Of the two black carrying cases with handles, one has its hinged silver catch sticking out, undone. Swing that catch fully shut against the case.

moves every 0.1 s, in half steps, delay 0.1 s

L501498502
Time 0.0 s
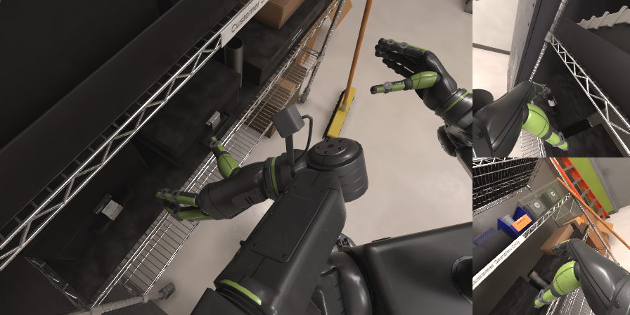C565 R575596350406518530529491595096t515488623i521606624m504606625r487607622l472604602e655648338 L483594292436549559563490577096t515512623i521394624m504394625r487393622l472396602e490554225

R501502502 L501502502
R503510501e500512500 L502510499e500512500
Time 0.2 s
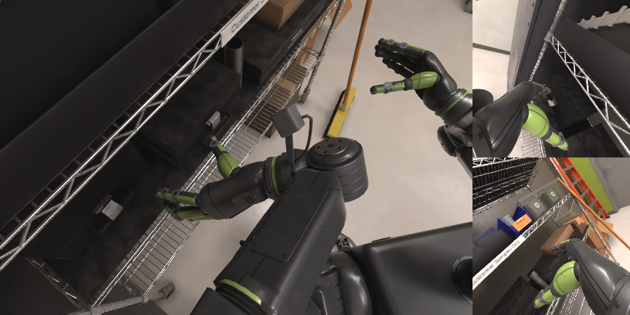C565 R575596349406518530529491595096t515488623i521606624m504606625r487607622l472604602e655648338 L483594292436549559563490577096t515512623i521394624m504394625r487393622l472396602e490554225

R503522501e500522500 L502522499e499526498
R500532500e498534501 L500532500e499536498
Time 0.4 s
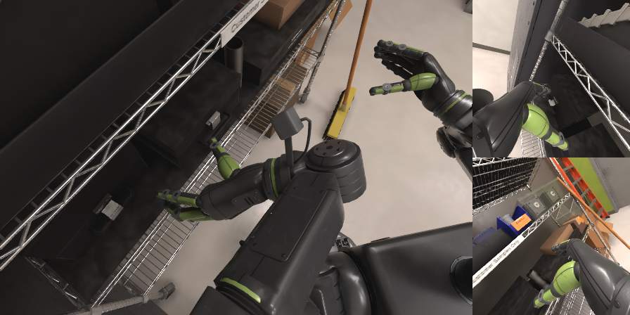C565 R576598350406519530529491595096t515488623i521606624m504606625r487607622l472604602e656649337 L483596292436549559563490577096t515512623i521394624m504394625r487393622l472396602e490555225

R500540500e501542497 L501540502e501538502
R501552502e504552494 L501550502e500540504
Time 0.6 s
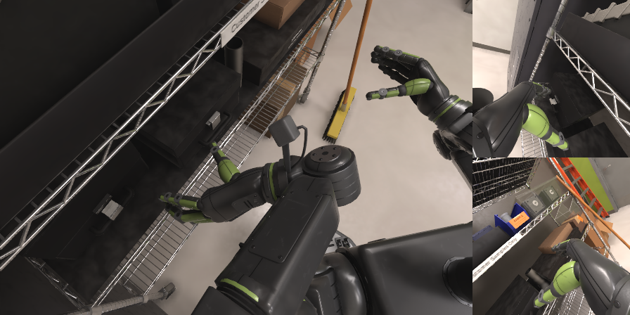C565 R575602350406518530529491595096t515488623i521606624m504606625r487607622l472604602e656652337 L483600292436549559563490577096t515512623i521394624m504394625r487393622l472396602e490559225

R503550501e505550496 L503548501e499540503
R503544501e502544499 L503542501e500542500
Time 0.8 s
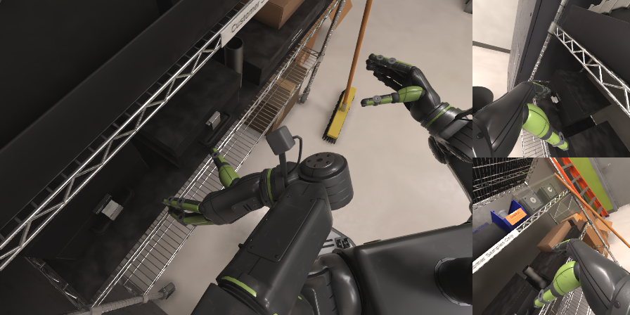C565 R575608350406519530529491595096t515488623i521606624m504606625r487607622l472604602e656658337 L483606292435549559563490577096t515512623i521394624m504394625r487393622l472396602e490563225

R500538500e498540501 L502538499e499542498
R500536500e498536501 L500536500e499540498
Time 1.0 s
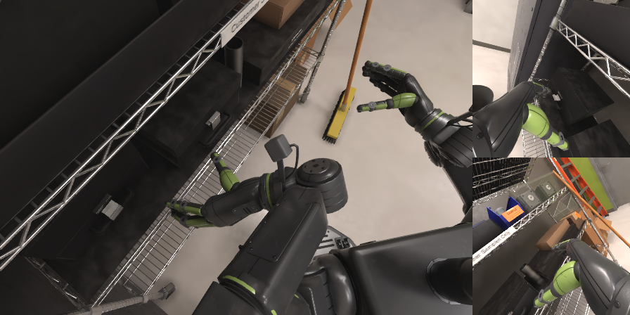C565 R576613350406518530529491595096t515488623i521606624m504606625r487607622l472604602e656663337 L483610292435549559563490577096t515512623i521394624m504394625r487393622l472396602e490568226

R501538502e500538500 L501538502e500540500
R503542501e502542499 L501540502e500540500
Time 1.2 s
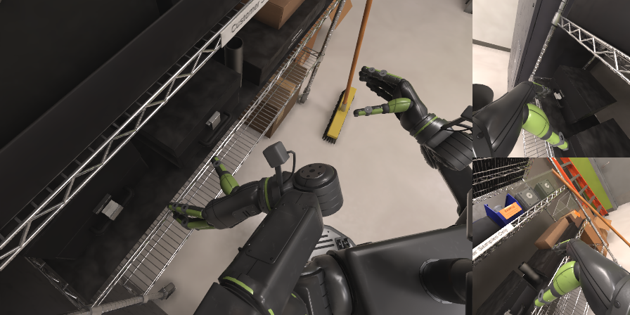C565 R575617349406518530529491595096t515488623i521606624m504606625r487607622l472604602e656667337 L483615292436549559563490577096t515512623i521394624m504394625r487393622l472396602e490572225

R503540501e500540500 L501540502e500540500
R501538502e498540501 L501538502e500540500
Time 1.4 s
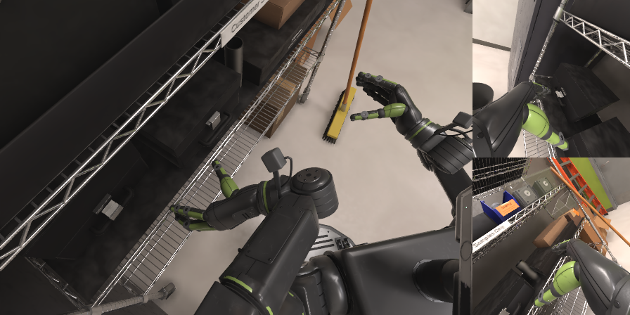C565 R576622349406518530529491595096t515488623i521606624m504606625r487607622l472604602e656672337 L483619292436549559563490577096t515512623i521394624m504394625r487393622l472396602e490576225

R501538502e498540501 L503538501e500540500
R500540500e500542500 L503540501e500542500
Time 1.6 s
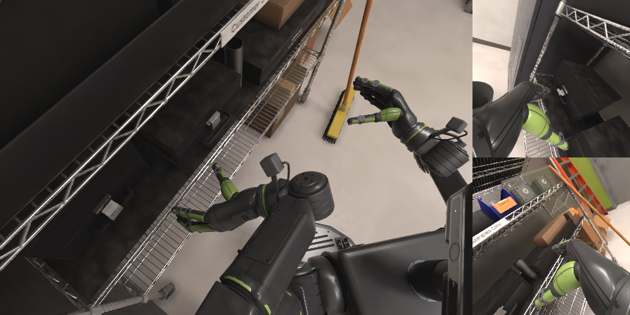C565 R576625350406518530529491595096t515488623i521606624m504606625r487607622l472604602e656676337 L483623292436549559563490577096t515512623i521394624m504394625r487393622l472396602e490581226

R500538500e501538502 L500538500e499542498
R501540502e500540500 L500538500e499542498
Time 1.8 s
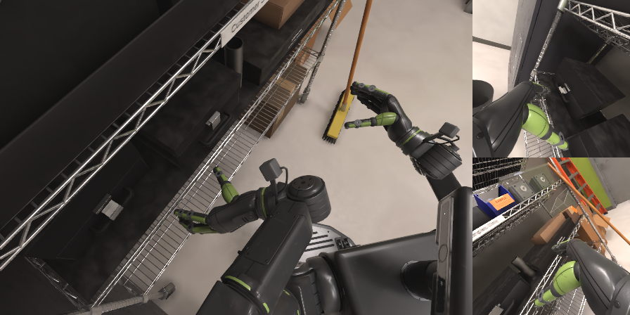C565 R576631349406518530529491595096t515488623i521606624m504606625r487607622l472604602e656681337 L483628292436549559563490577096t515512623i521394624m504394625r487393622l472396602e490585226

R501540502e500540500 L501538502e500542500
R503540501e500540500 L501540502e500540500
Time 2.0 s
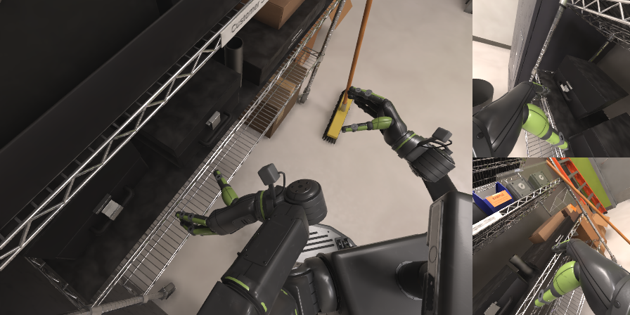C565 R575635350406518530529491595096t515488623i521606624m504606625r487607622l472604602e656685337 L483633292436549559563490577096t515512623i521394624m504394625r487393622l472396602e490590225

R501540502e500540500 L501540502e500540500
R501534502e497536503 L501534502e501542497
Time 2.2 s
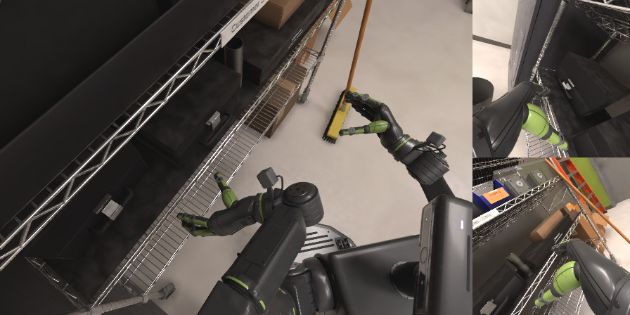C565 R576640349406518530529491595096t515488623i521606624m504606625r487607622l472604602e656690337 L483637292436549559563490577096t515512623i521394624m504394625r487393622l472396602e490594225

R501522502e494524507 L501522502e502538495
R500512500e495512504 L502510499e500522496
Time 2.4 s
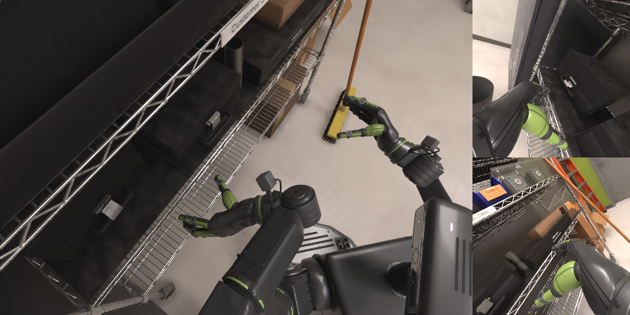C565 R576643350406518530529491595096t515488623i521606624m504606625r487607622l472604602e656694337 L483641292436549559563490577096t515512623i521394624m504394625r487393622l472396602e490599225

hold
hold
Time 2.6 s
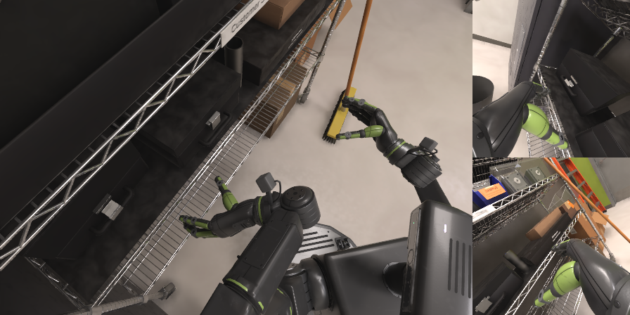C565 R575644349406518530529491595096t515488623i521606624m504606625r487607622l472604602e655695338 L483641292436549559563490577096t515512623i521394624m504394625r487393622l472396602e491602225

hold
hold
R503500501 Lt502499500m500501500r500501500l500501500
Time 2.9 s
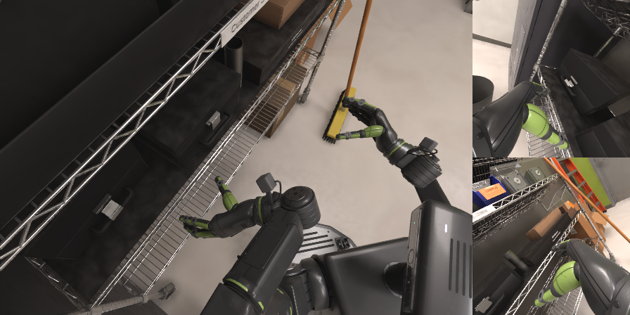C565 R575644349406518530529491595096t515488623i521606624m504606625r487607622l472604602e655695338 L483641292436549559563490577096t515512623i521394624m504394625r487393622l472396602e490602225

Lt500487502m500515501r500510501l500510505
R501500502 Lt498477502m500517501r499517503l497515507
Lt498461502m499514502r497517502l496515506
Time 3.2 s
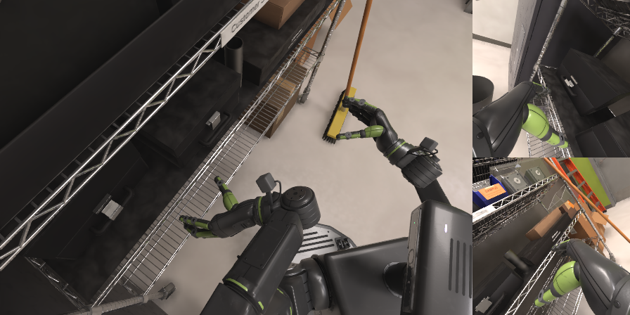C565 R576644349406518530529491595096t515488623i521606624m504606625r487607622l472604602e656695338 L483642292436549559563490577096t516509624i521394624m504397626r487396622l472398603e490602225

Lt500461498m499517499r497517501l497516505
Lt503464494m500517498r499517500l498516503
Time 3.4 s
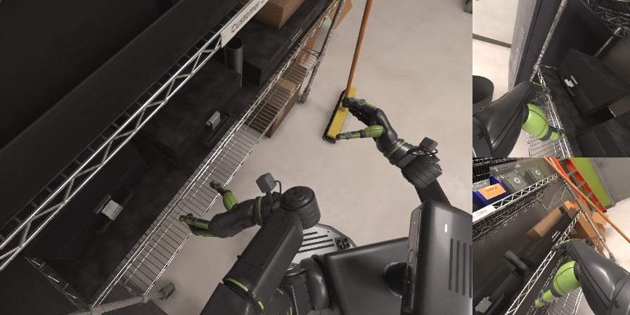C565 R576644349406518530529491595096t515488623i521606624m504606625r487607622l472604602e656695338 L483642291436549559563490577073t514490626i521394624m504410627r486408624l469409609e490602225

Lt505467490m501517497r500517499l500516502
Lt504477492m501516495r502516497l502515501
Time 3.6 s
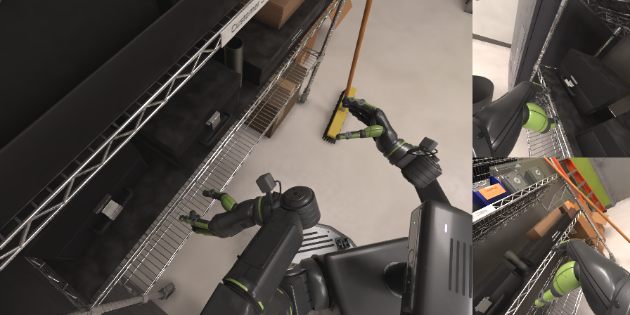C565 R576644349406518530529491595096t515488623i521606624m504606625r487607622l472604602e655695338 L483642292436549559563490577049t514470625i521394624m503417626r485416624l468416611e490602225

Lm501515494r502516496l504514499
Lt501495498m501515494r502515495l505514498
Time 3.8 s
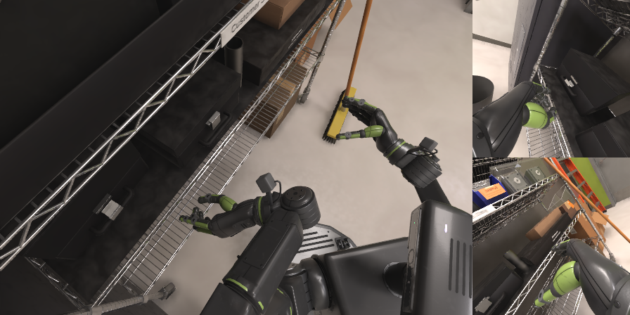C565 R576644349406518530529491595096t515488623i521606624m504606625r487607622l472604602e655695338 L483642292436549559563490577020t518447618i521394624m504430624r485429623l468429612e490602225

Lm501514493r502515494l505513497
Lm500513492r502514493l505513496
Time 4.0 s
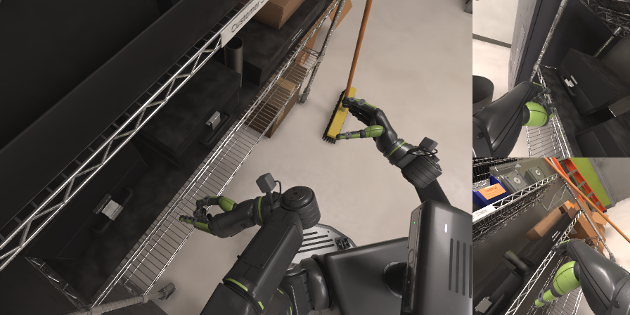C565 R576644349406518530529491595096t515488623i521606624m504606625r487607622l472604602e655695338 L483642292436549559563490577010t519442616i521394624m505440619r487439620l471438611e490602225

Lm500513491r502514492l505512495
Lm500512490r502513491l505512494
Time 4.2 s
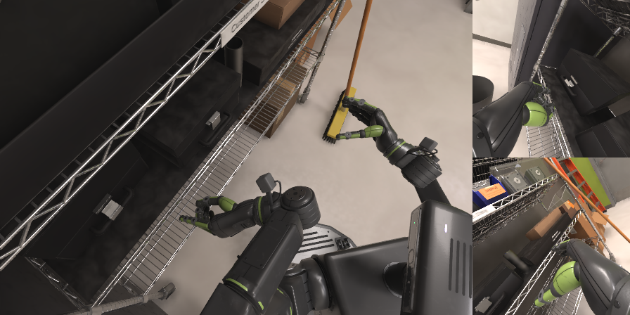C565 R576644349406518530529491595096t515488623i521606624m504606625r487607622l472604602e655695338 L483642292436549559563490577006t519442616i521394624m505448615r488448616l474446609e490602225

Lm500511490r502512491l505512493
L501498504m500510489r502511490l505511493
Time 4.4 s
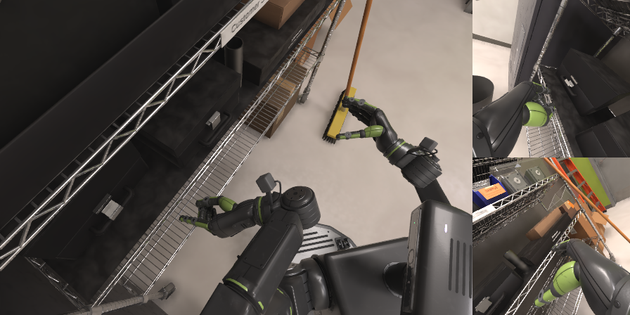C565 R576644349406518530529491595096t515488623i521606624m504606625r487607622l472604602e655695338 L483642292436549559563490577002t519442616i521394624m505456609r489457610l478454605e490602225

Lm500509489r501510489l504509493
Lm501508488r501509489l503506494
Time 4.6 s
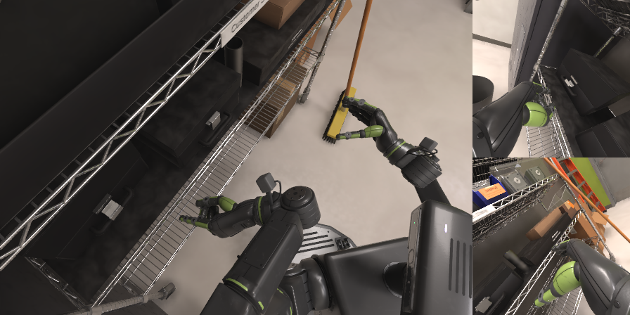C565 R575644349406518530529491595096t515488623i521606624m504606625r487607622l472604602e655695338 L483641292436549559563490577000t520442616i521394624m505461604r491464604l480462601e491601225

Lm501508488r501508489l502503495
Lm500505490r501505490l502502496
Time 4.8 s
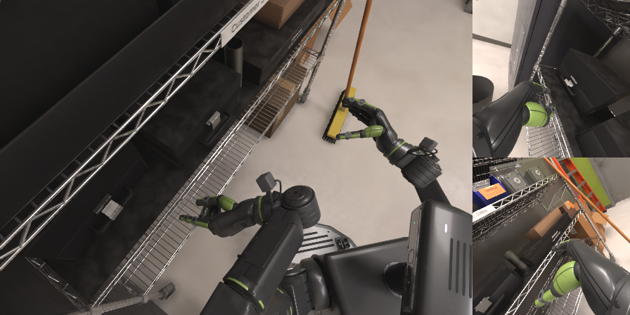C565 R576644349406518530529491595096t515488623i521606624m504606625r487607622l472604602e655695338 L483641292436549559563490577000t520442616i521394624m505466597r491470597l481467597e491601225

Lm500503491r500503492l503501496
L493494503497502499500r500501494l503501496
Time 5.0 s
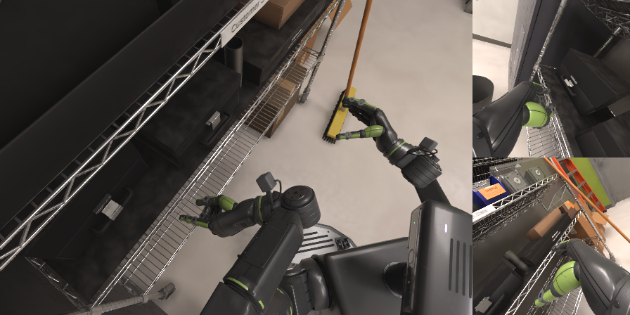C565 R576644349406518530529491595096t515488623i521606624m504606625r487607622l472604602e655695338 L483641292436549559563490577000t520442616i521394624m506469593r492473593l481468594e491601225

L477486507492504497500m500501493r500500494l503501496
L460482508487508494500m500500494r500500494l503501496
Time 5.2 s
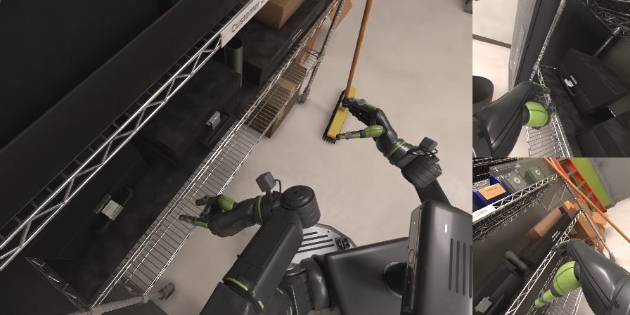C565 R576644349406518530529491595096t515488623i521606624m504606625r487607622l472604602e655695338 L482641292436549559563490577000t520442616i521394624m505470588r492474587l482469591e490602225

L447482508484510493500m500499494r500500495l503500496e469536476
L439492505479512491500m500499495r500499495l503500496e484530466
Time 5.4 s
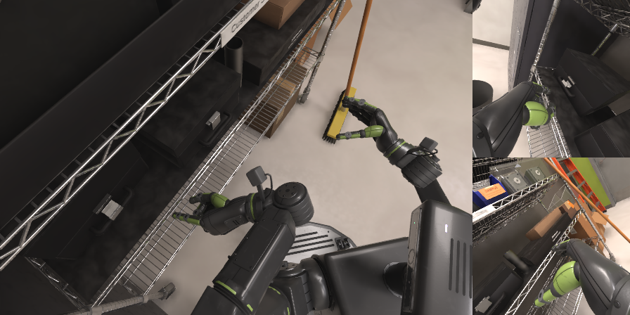C565 R576644349406518530529491595096t515488623i521606624m504606625r487607622l472604602e656695338 L478639293439554558565492575000t520442616i521394624m505470584r492474584l482470589e486606223

L436504502477514490500m500499495r500499495l503500496e494526459
L436520496475516491500m500498495r499499495l503500496e489532461
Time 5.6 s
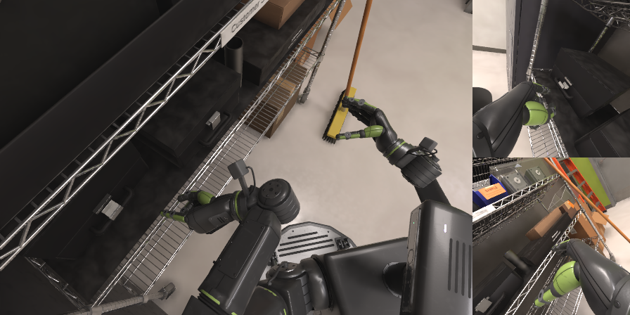C565 R575644349406518530529491595096t515488623i521606624m504606625r487607622l472604602e655695338 L472639293444560557568495573000t520442616i521394624m505469581r492474581l482470586e484609219

L440538490475516491500t500499499m500498495r499499495l502500496e490532463
L448550489477514490500m500498495r499498495l502500496e492528469
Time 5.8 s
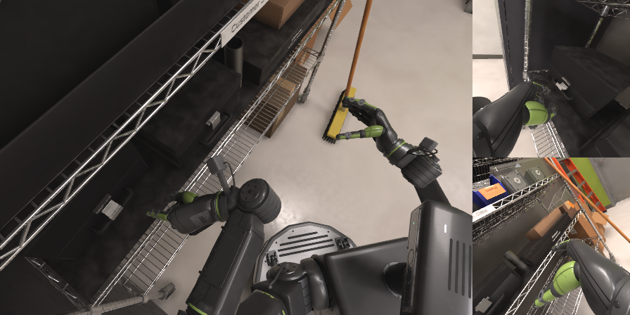C565 R576644349406518530529491595096t515488623i521606624m504606625r487607622l472604602e655695338 L465641293450568554573499569000t520442616i521394624m505468579r492473578l483471584e482613215

L461552488479512491500t500498499m500498496r500498496l502500496e487530477
L470548489483510494500t500499499m500498496r500498496l502500495
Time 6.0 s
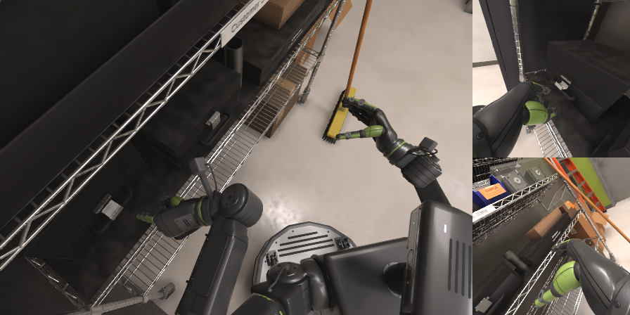C565 R575644349406518530529491595096t515488623i521606624m504606625r487607622l472604602e655695338 L459647292456574550577502564000t520442615i521394624m505467576r491472574l482471582e481616212

L477540492487506494500t500499499m500498496r499498496
L487528494490504497500r499498496l502500496
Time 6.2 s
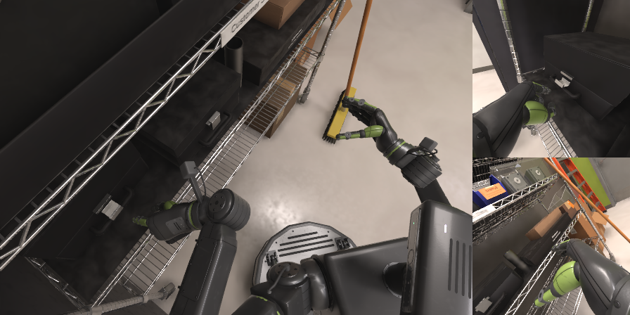C565 R575644349406518530529491595096t515488623i521606624m504606625r487607622l472604602e655695338 L456653290460579547579504561000t520441615i521394624m505465573r492471572l482471580e479620210

L493516499495502498500r499497496l501500496
L497506499497502499500t500500499r500497496l501499496
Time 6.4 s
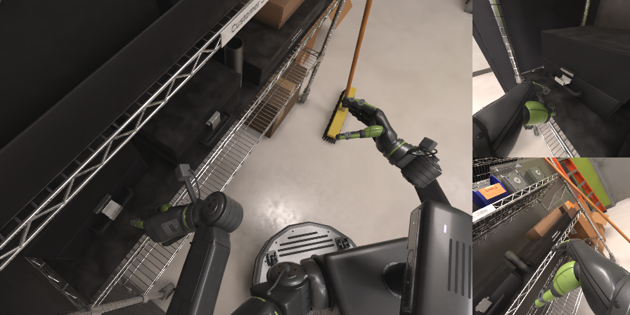C565 R575644349406519530529491595096t515488623i521606624m504606625r487607622l472604602e655695338 L454657289463581545581505559000t520440614i521394624m505464571r491469569l482471577e478621209

Lr500498498l501499496
Ll501499496
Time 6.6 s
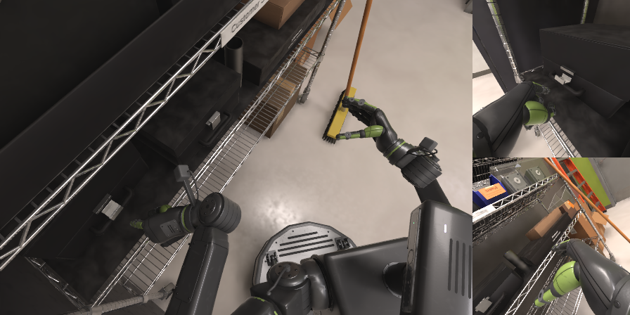C565 R575644349406518530529491595096t515488623i521606624m504606625r487607622l472604602e656695338 L454658289463582544581505558000t520440614i521394624m505464570r491467566l482471575e478622209

Ll501499496
Ll501499496
L496498506l501499496
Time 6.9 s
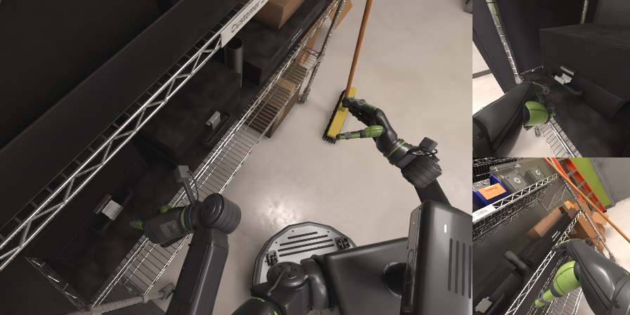C565 R575644349406518530529491595096t515488623i521606624m504606625r487607622l472604602e656695338 L454658289463582544581505558000t520440613i521394624m505464570r491466565l482470571e478622208

L488496513l501499496
L483496517l500499496
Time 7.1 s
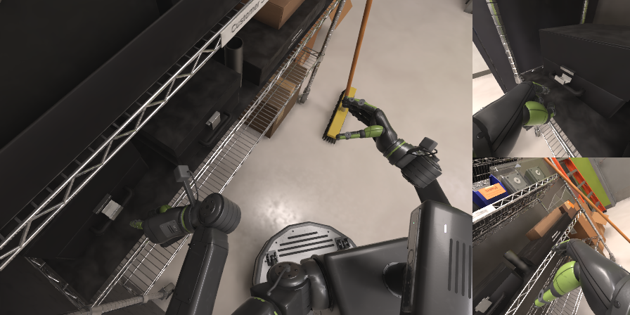C565 R575644349406518530529491595096t515488623i521606624m504606625r487607622l472604602e655695338 L453658289463582544581505558000t520440613i521394624m505464570r491466565l482470569e478622209

L481496518l500498496
L483492516
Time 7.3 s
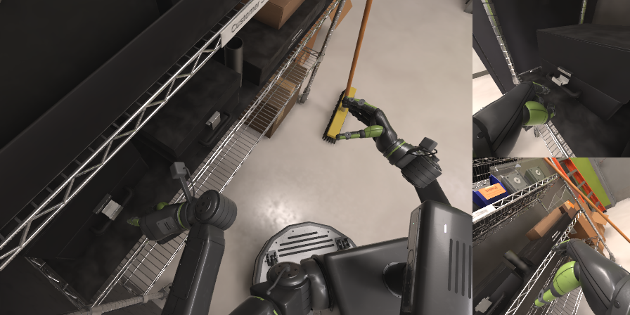C565 R575644349406519530529491595096t515488623i521606624m504606625r487607622l472604602e655695338 L451657291464582544581505558000t520440613i521394624m505464570r491466565l482469567e477622210

L484488513l500498497
L485482510l500498497
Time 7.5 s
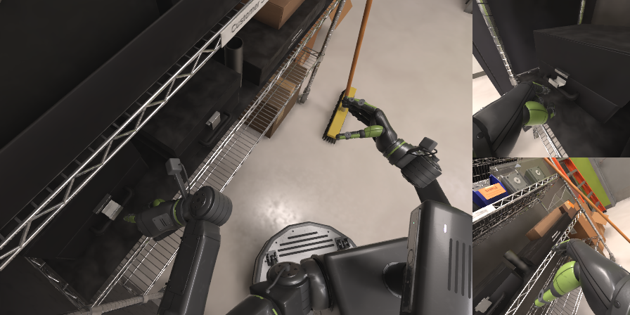C565 R575644349406519530529491595096t515488623i521606624m504606625r487607622l472604602e655695338 L449657293464582544581505558000t520440613i521394624m505464570r491466565l481468565e476622212

L489476509l500498496
L492472507
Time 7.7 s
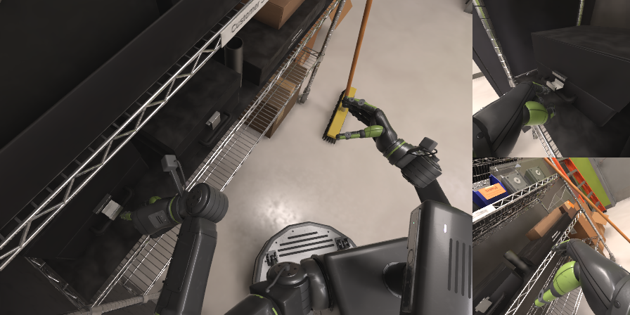C565 R575644349406518530529491595096t515488623i521606624m504606625r487607622l472604602e655695338 L447655294464582544581505558000t520440613i521394624m505464570r491466565l480467563e476621212

L492470507i502499500
L491472510i504497499l501500500
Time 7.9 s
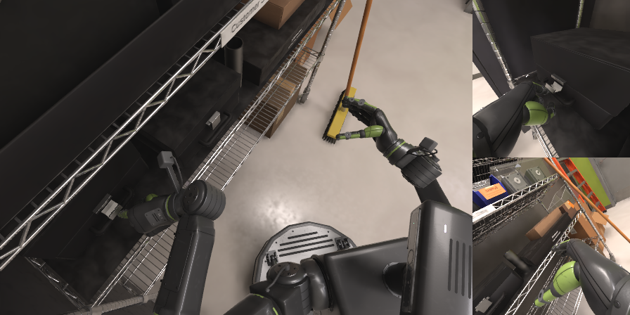C565 R575644349406518530529491595096t515488623i521606624m504606625r487607622l472604602e655695338 L446653294464582544581505559000t520440613i519395624m505464570r491466565l480466561e477620213

L491476510i504497499
L492482507
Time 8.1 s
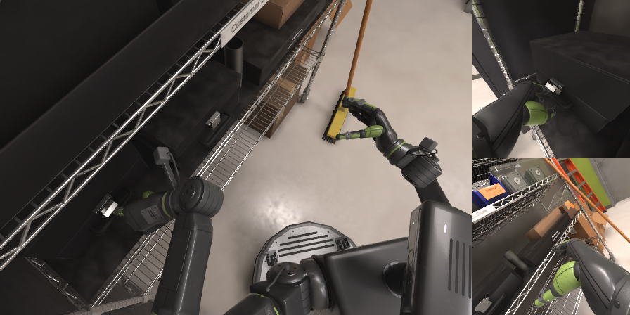C565 R575644349406518530529491595096t515488623i521606624m504606625r487607622l472604602e655695338 L445650295464582544581505559000t520440613i521395624m505464570r491466565l480466560e477619214

L494486507
L496492506i498500500
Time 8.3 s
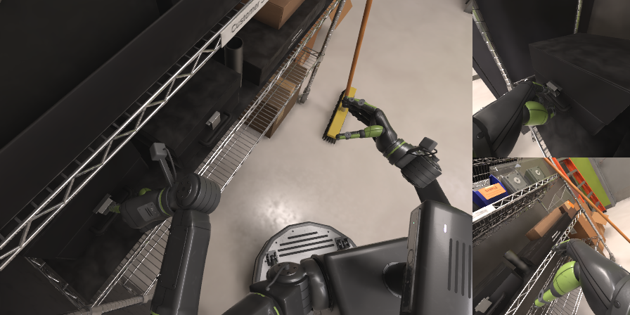C565 R575644349406519530529491595096t515488623i521606624m504606625r487607622l472604602e655695338 L444648296464582544581505559000t520440613i524394624m505464570r491466565l480466561e477619214

L499496503
hold
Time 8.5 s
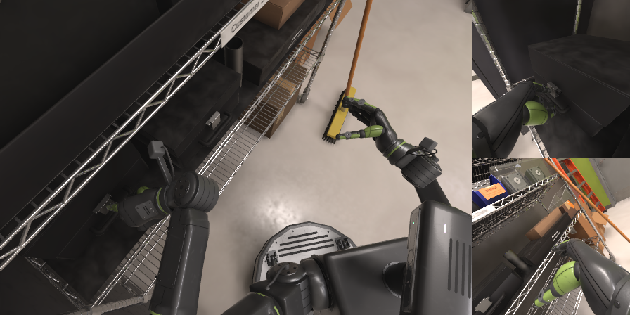C565 R575644349406518530529491595096t515488623i521606624m504606625r487607622l472604602e655695338 L444647296464582544581505558000t520440613i524393624m505464570r491466565l480466561e477618215

hold
L518494491t497519508i499514503m500497520r499499519l501500514
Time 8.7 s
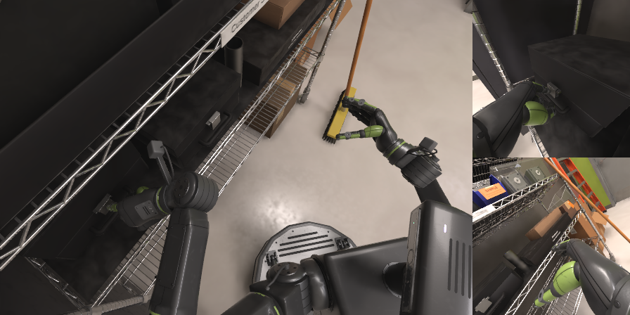C565 R575644349406518530529491595096t515488623i521606624m504606625r487607622l472604602e655695338 L443647296464582544581505558000t520440613i522394624m505464570r491466565l480466561e477618215

L537490479t495557511i499511501m499462551r496465552l498487539
L556484469t496565509i500498499m499430551r494431554l492450546
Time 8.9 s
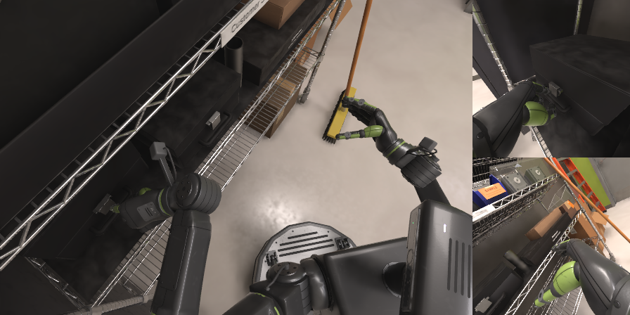C565 R575644350406519530529491595096t515488623i521606624m504606625r487607622l472604602e656695338 L446646295463582544581505558001t519449618i521401626m505464582r491467576l481467569e478618214

L570480461t498553502i500490498r498436534l491431526
L572476458r500461506l496447505
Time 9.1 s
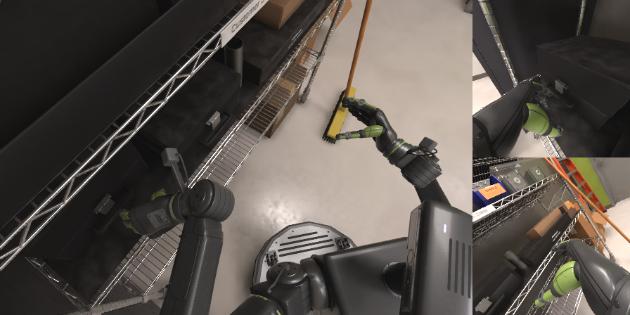C565 R575644349406518530529491595096t515488623i521606624m504606625r487607622l472604602e656695338 L452645291463582544581505558072t515495626i521399625m504417625r486421623l476438608e480618211

L564476461m500488499r501484498l498476494
L551482471l500492496
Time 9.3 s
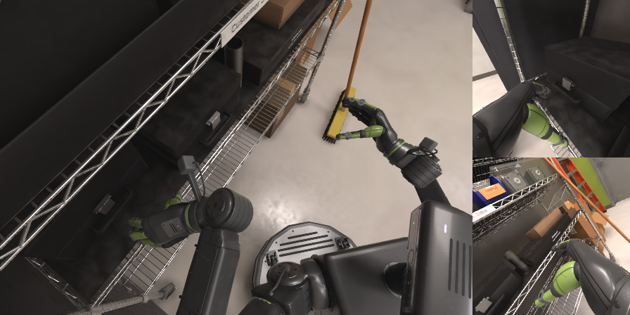C565 R576644349406518530529491595096t515488623i521606624m504606625r487607622l472604602e656695338 L460642286463582544581505559096t516510624i521394624m504395625r487401623l472402605e483617208

L537486481r500494499l500495497
L520492492l500498499
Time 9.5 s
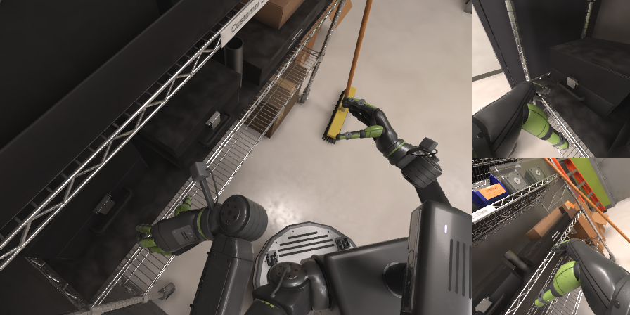C565 R576644349406518530529491595096t515488623i521606624m504606625r487607622l472604602e655695338 L464640283463582544581505559096t516512623i521394624m504394625r487394622l472398603e486616205

hold
hold
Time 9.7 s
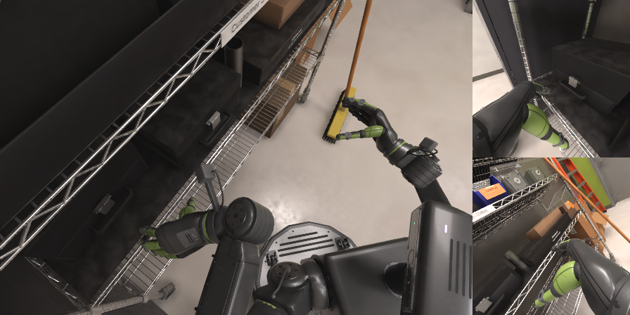C565 R576644349406518530529491595096t515488623i521606624m504606625r487607622l472604602e655695338 L466640282463582544581505558096t516512623i521394624m504393625r487393622l472397603e487616204

Ll500499500
hold
Ll500499499
hold
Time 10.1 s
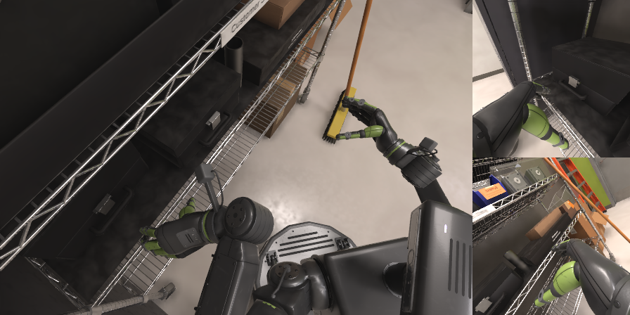C565 R575644349406518530529491595096t515488623i521606624m504606625r487607622l472604602e655695338 L466640282463582544581505558096t516512623i521394624m504393625r487393622l472396602e487616204

hold
Ll500501501
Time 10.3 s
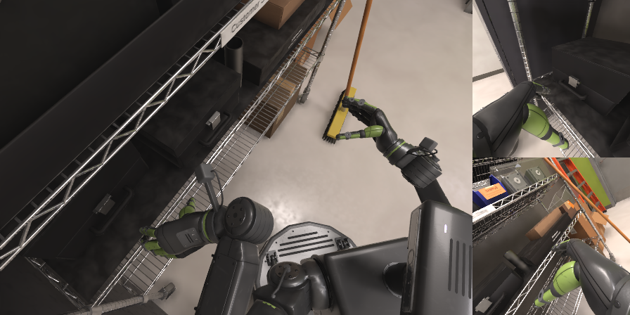C565 R575644349406518530529491595096t515488623i521606624m504606625r487607622l472604602e655695338 L466640282463582544581505558096t516512623i521394624m504393625r487393622l472396602e487616204

hold
hold
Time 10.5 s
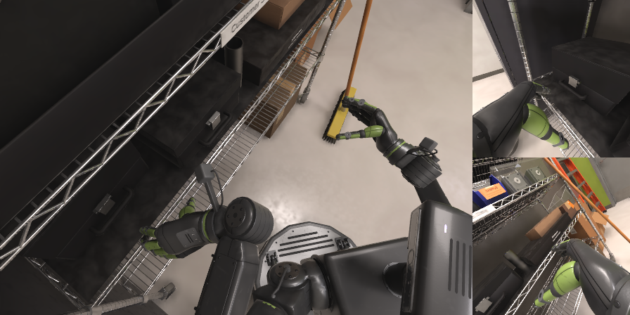C565 R575644349406518530529491595096t515488623i521606624m504606625r487607622l472604602e655695338 L466640282463582544581505558096t516512623i521394624m504393625r487393622l472396602e487616204

Ll500499499
hold
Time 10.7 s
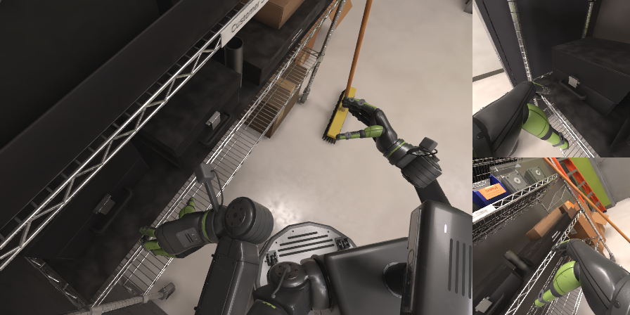C565 R575644349406518530529491595096t515488623i521606624m504606625r487607622l472604602e655695338 L466640282463582544581505558096t516512623i521394624m504393625r487393622l472397603e487616204

Ll500498499
Ll500500501
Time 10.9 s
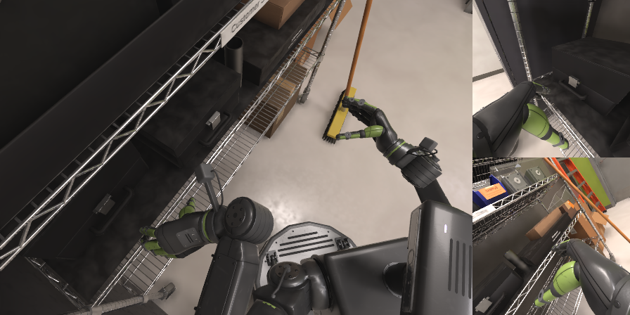C565 R575644349406518530529491595096t515488623i521606624m504606625r487607622l472604602e655695338 L466640282463582544581505558096t516512623i521394624m504393625r487393622l472396602e487616204

Ll500501501
Ll500500501
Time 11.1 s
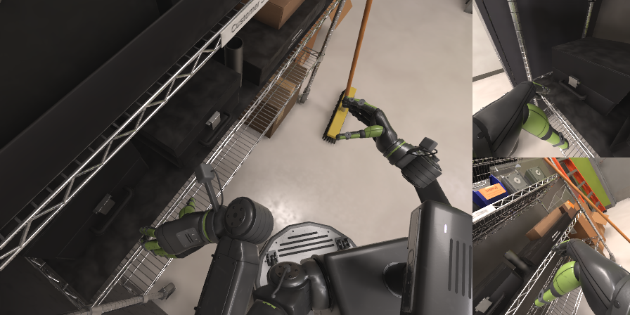C565 R575644349406518530529491595096t515488623i521606624m504606625r487607622l472604602e655695338 L466640282463582544581505558096t516512623i521394624m504393625r487393622l472395602e487616204

done
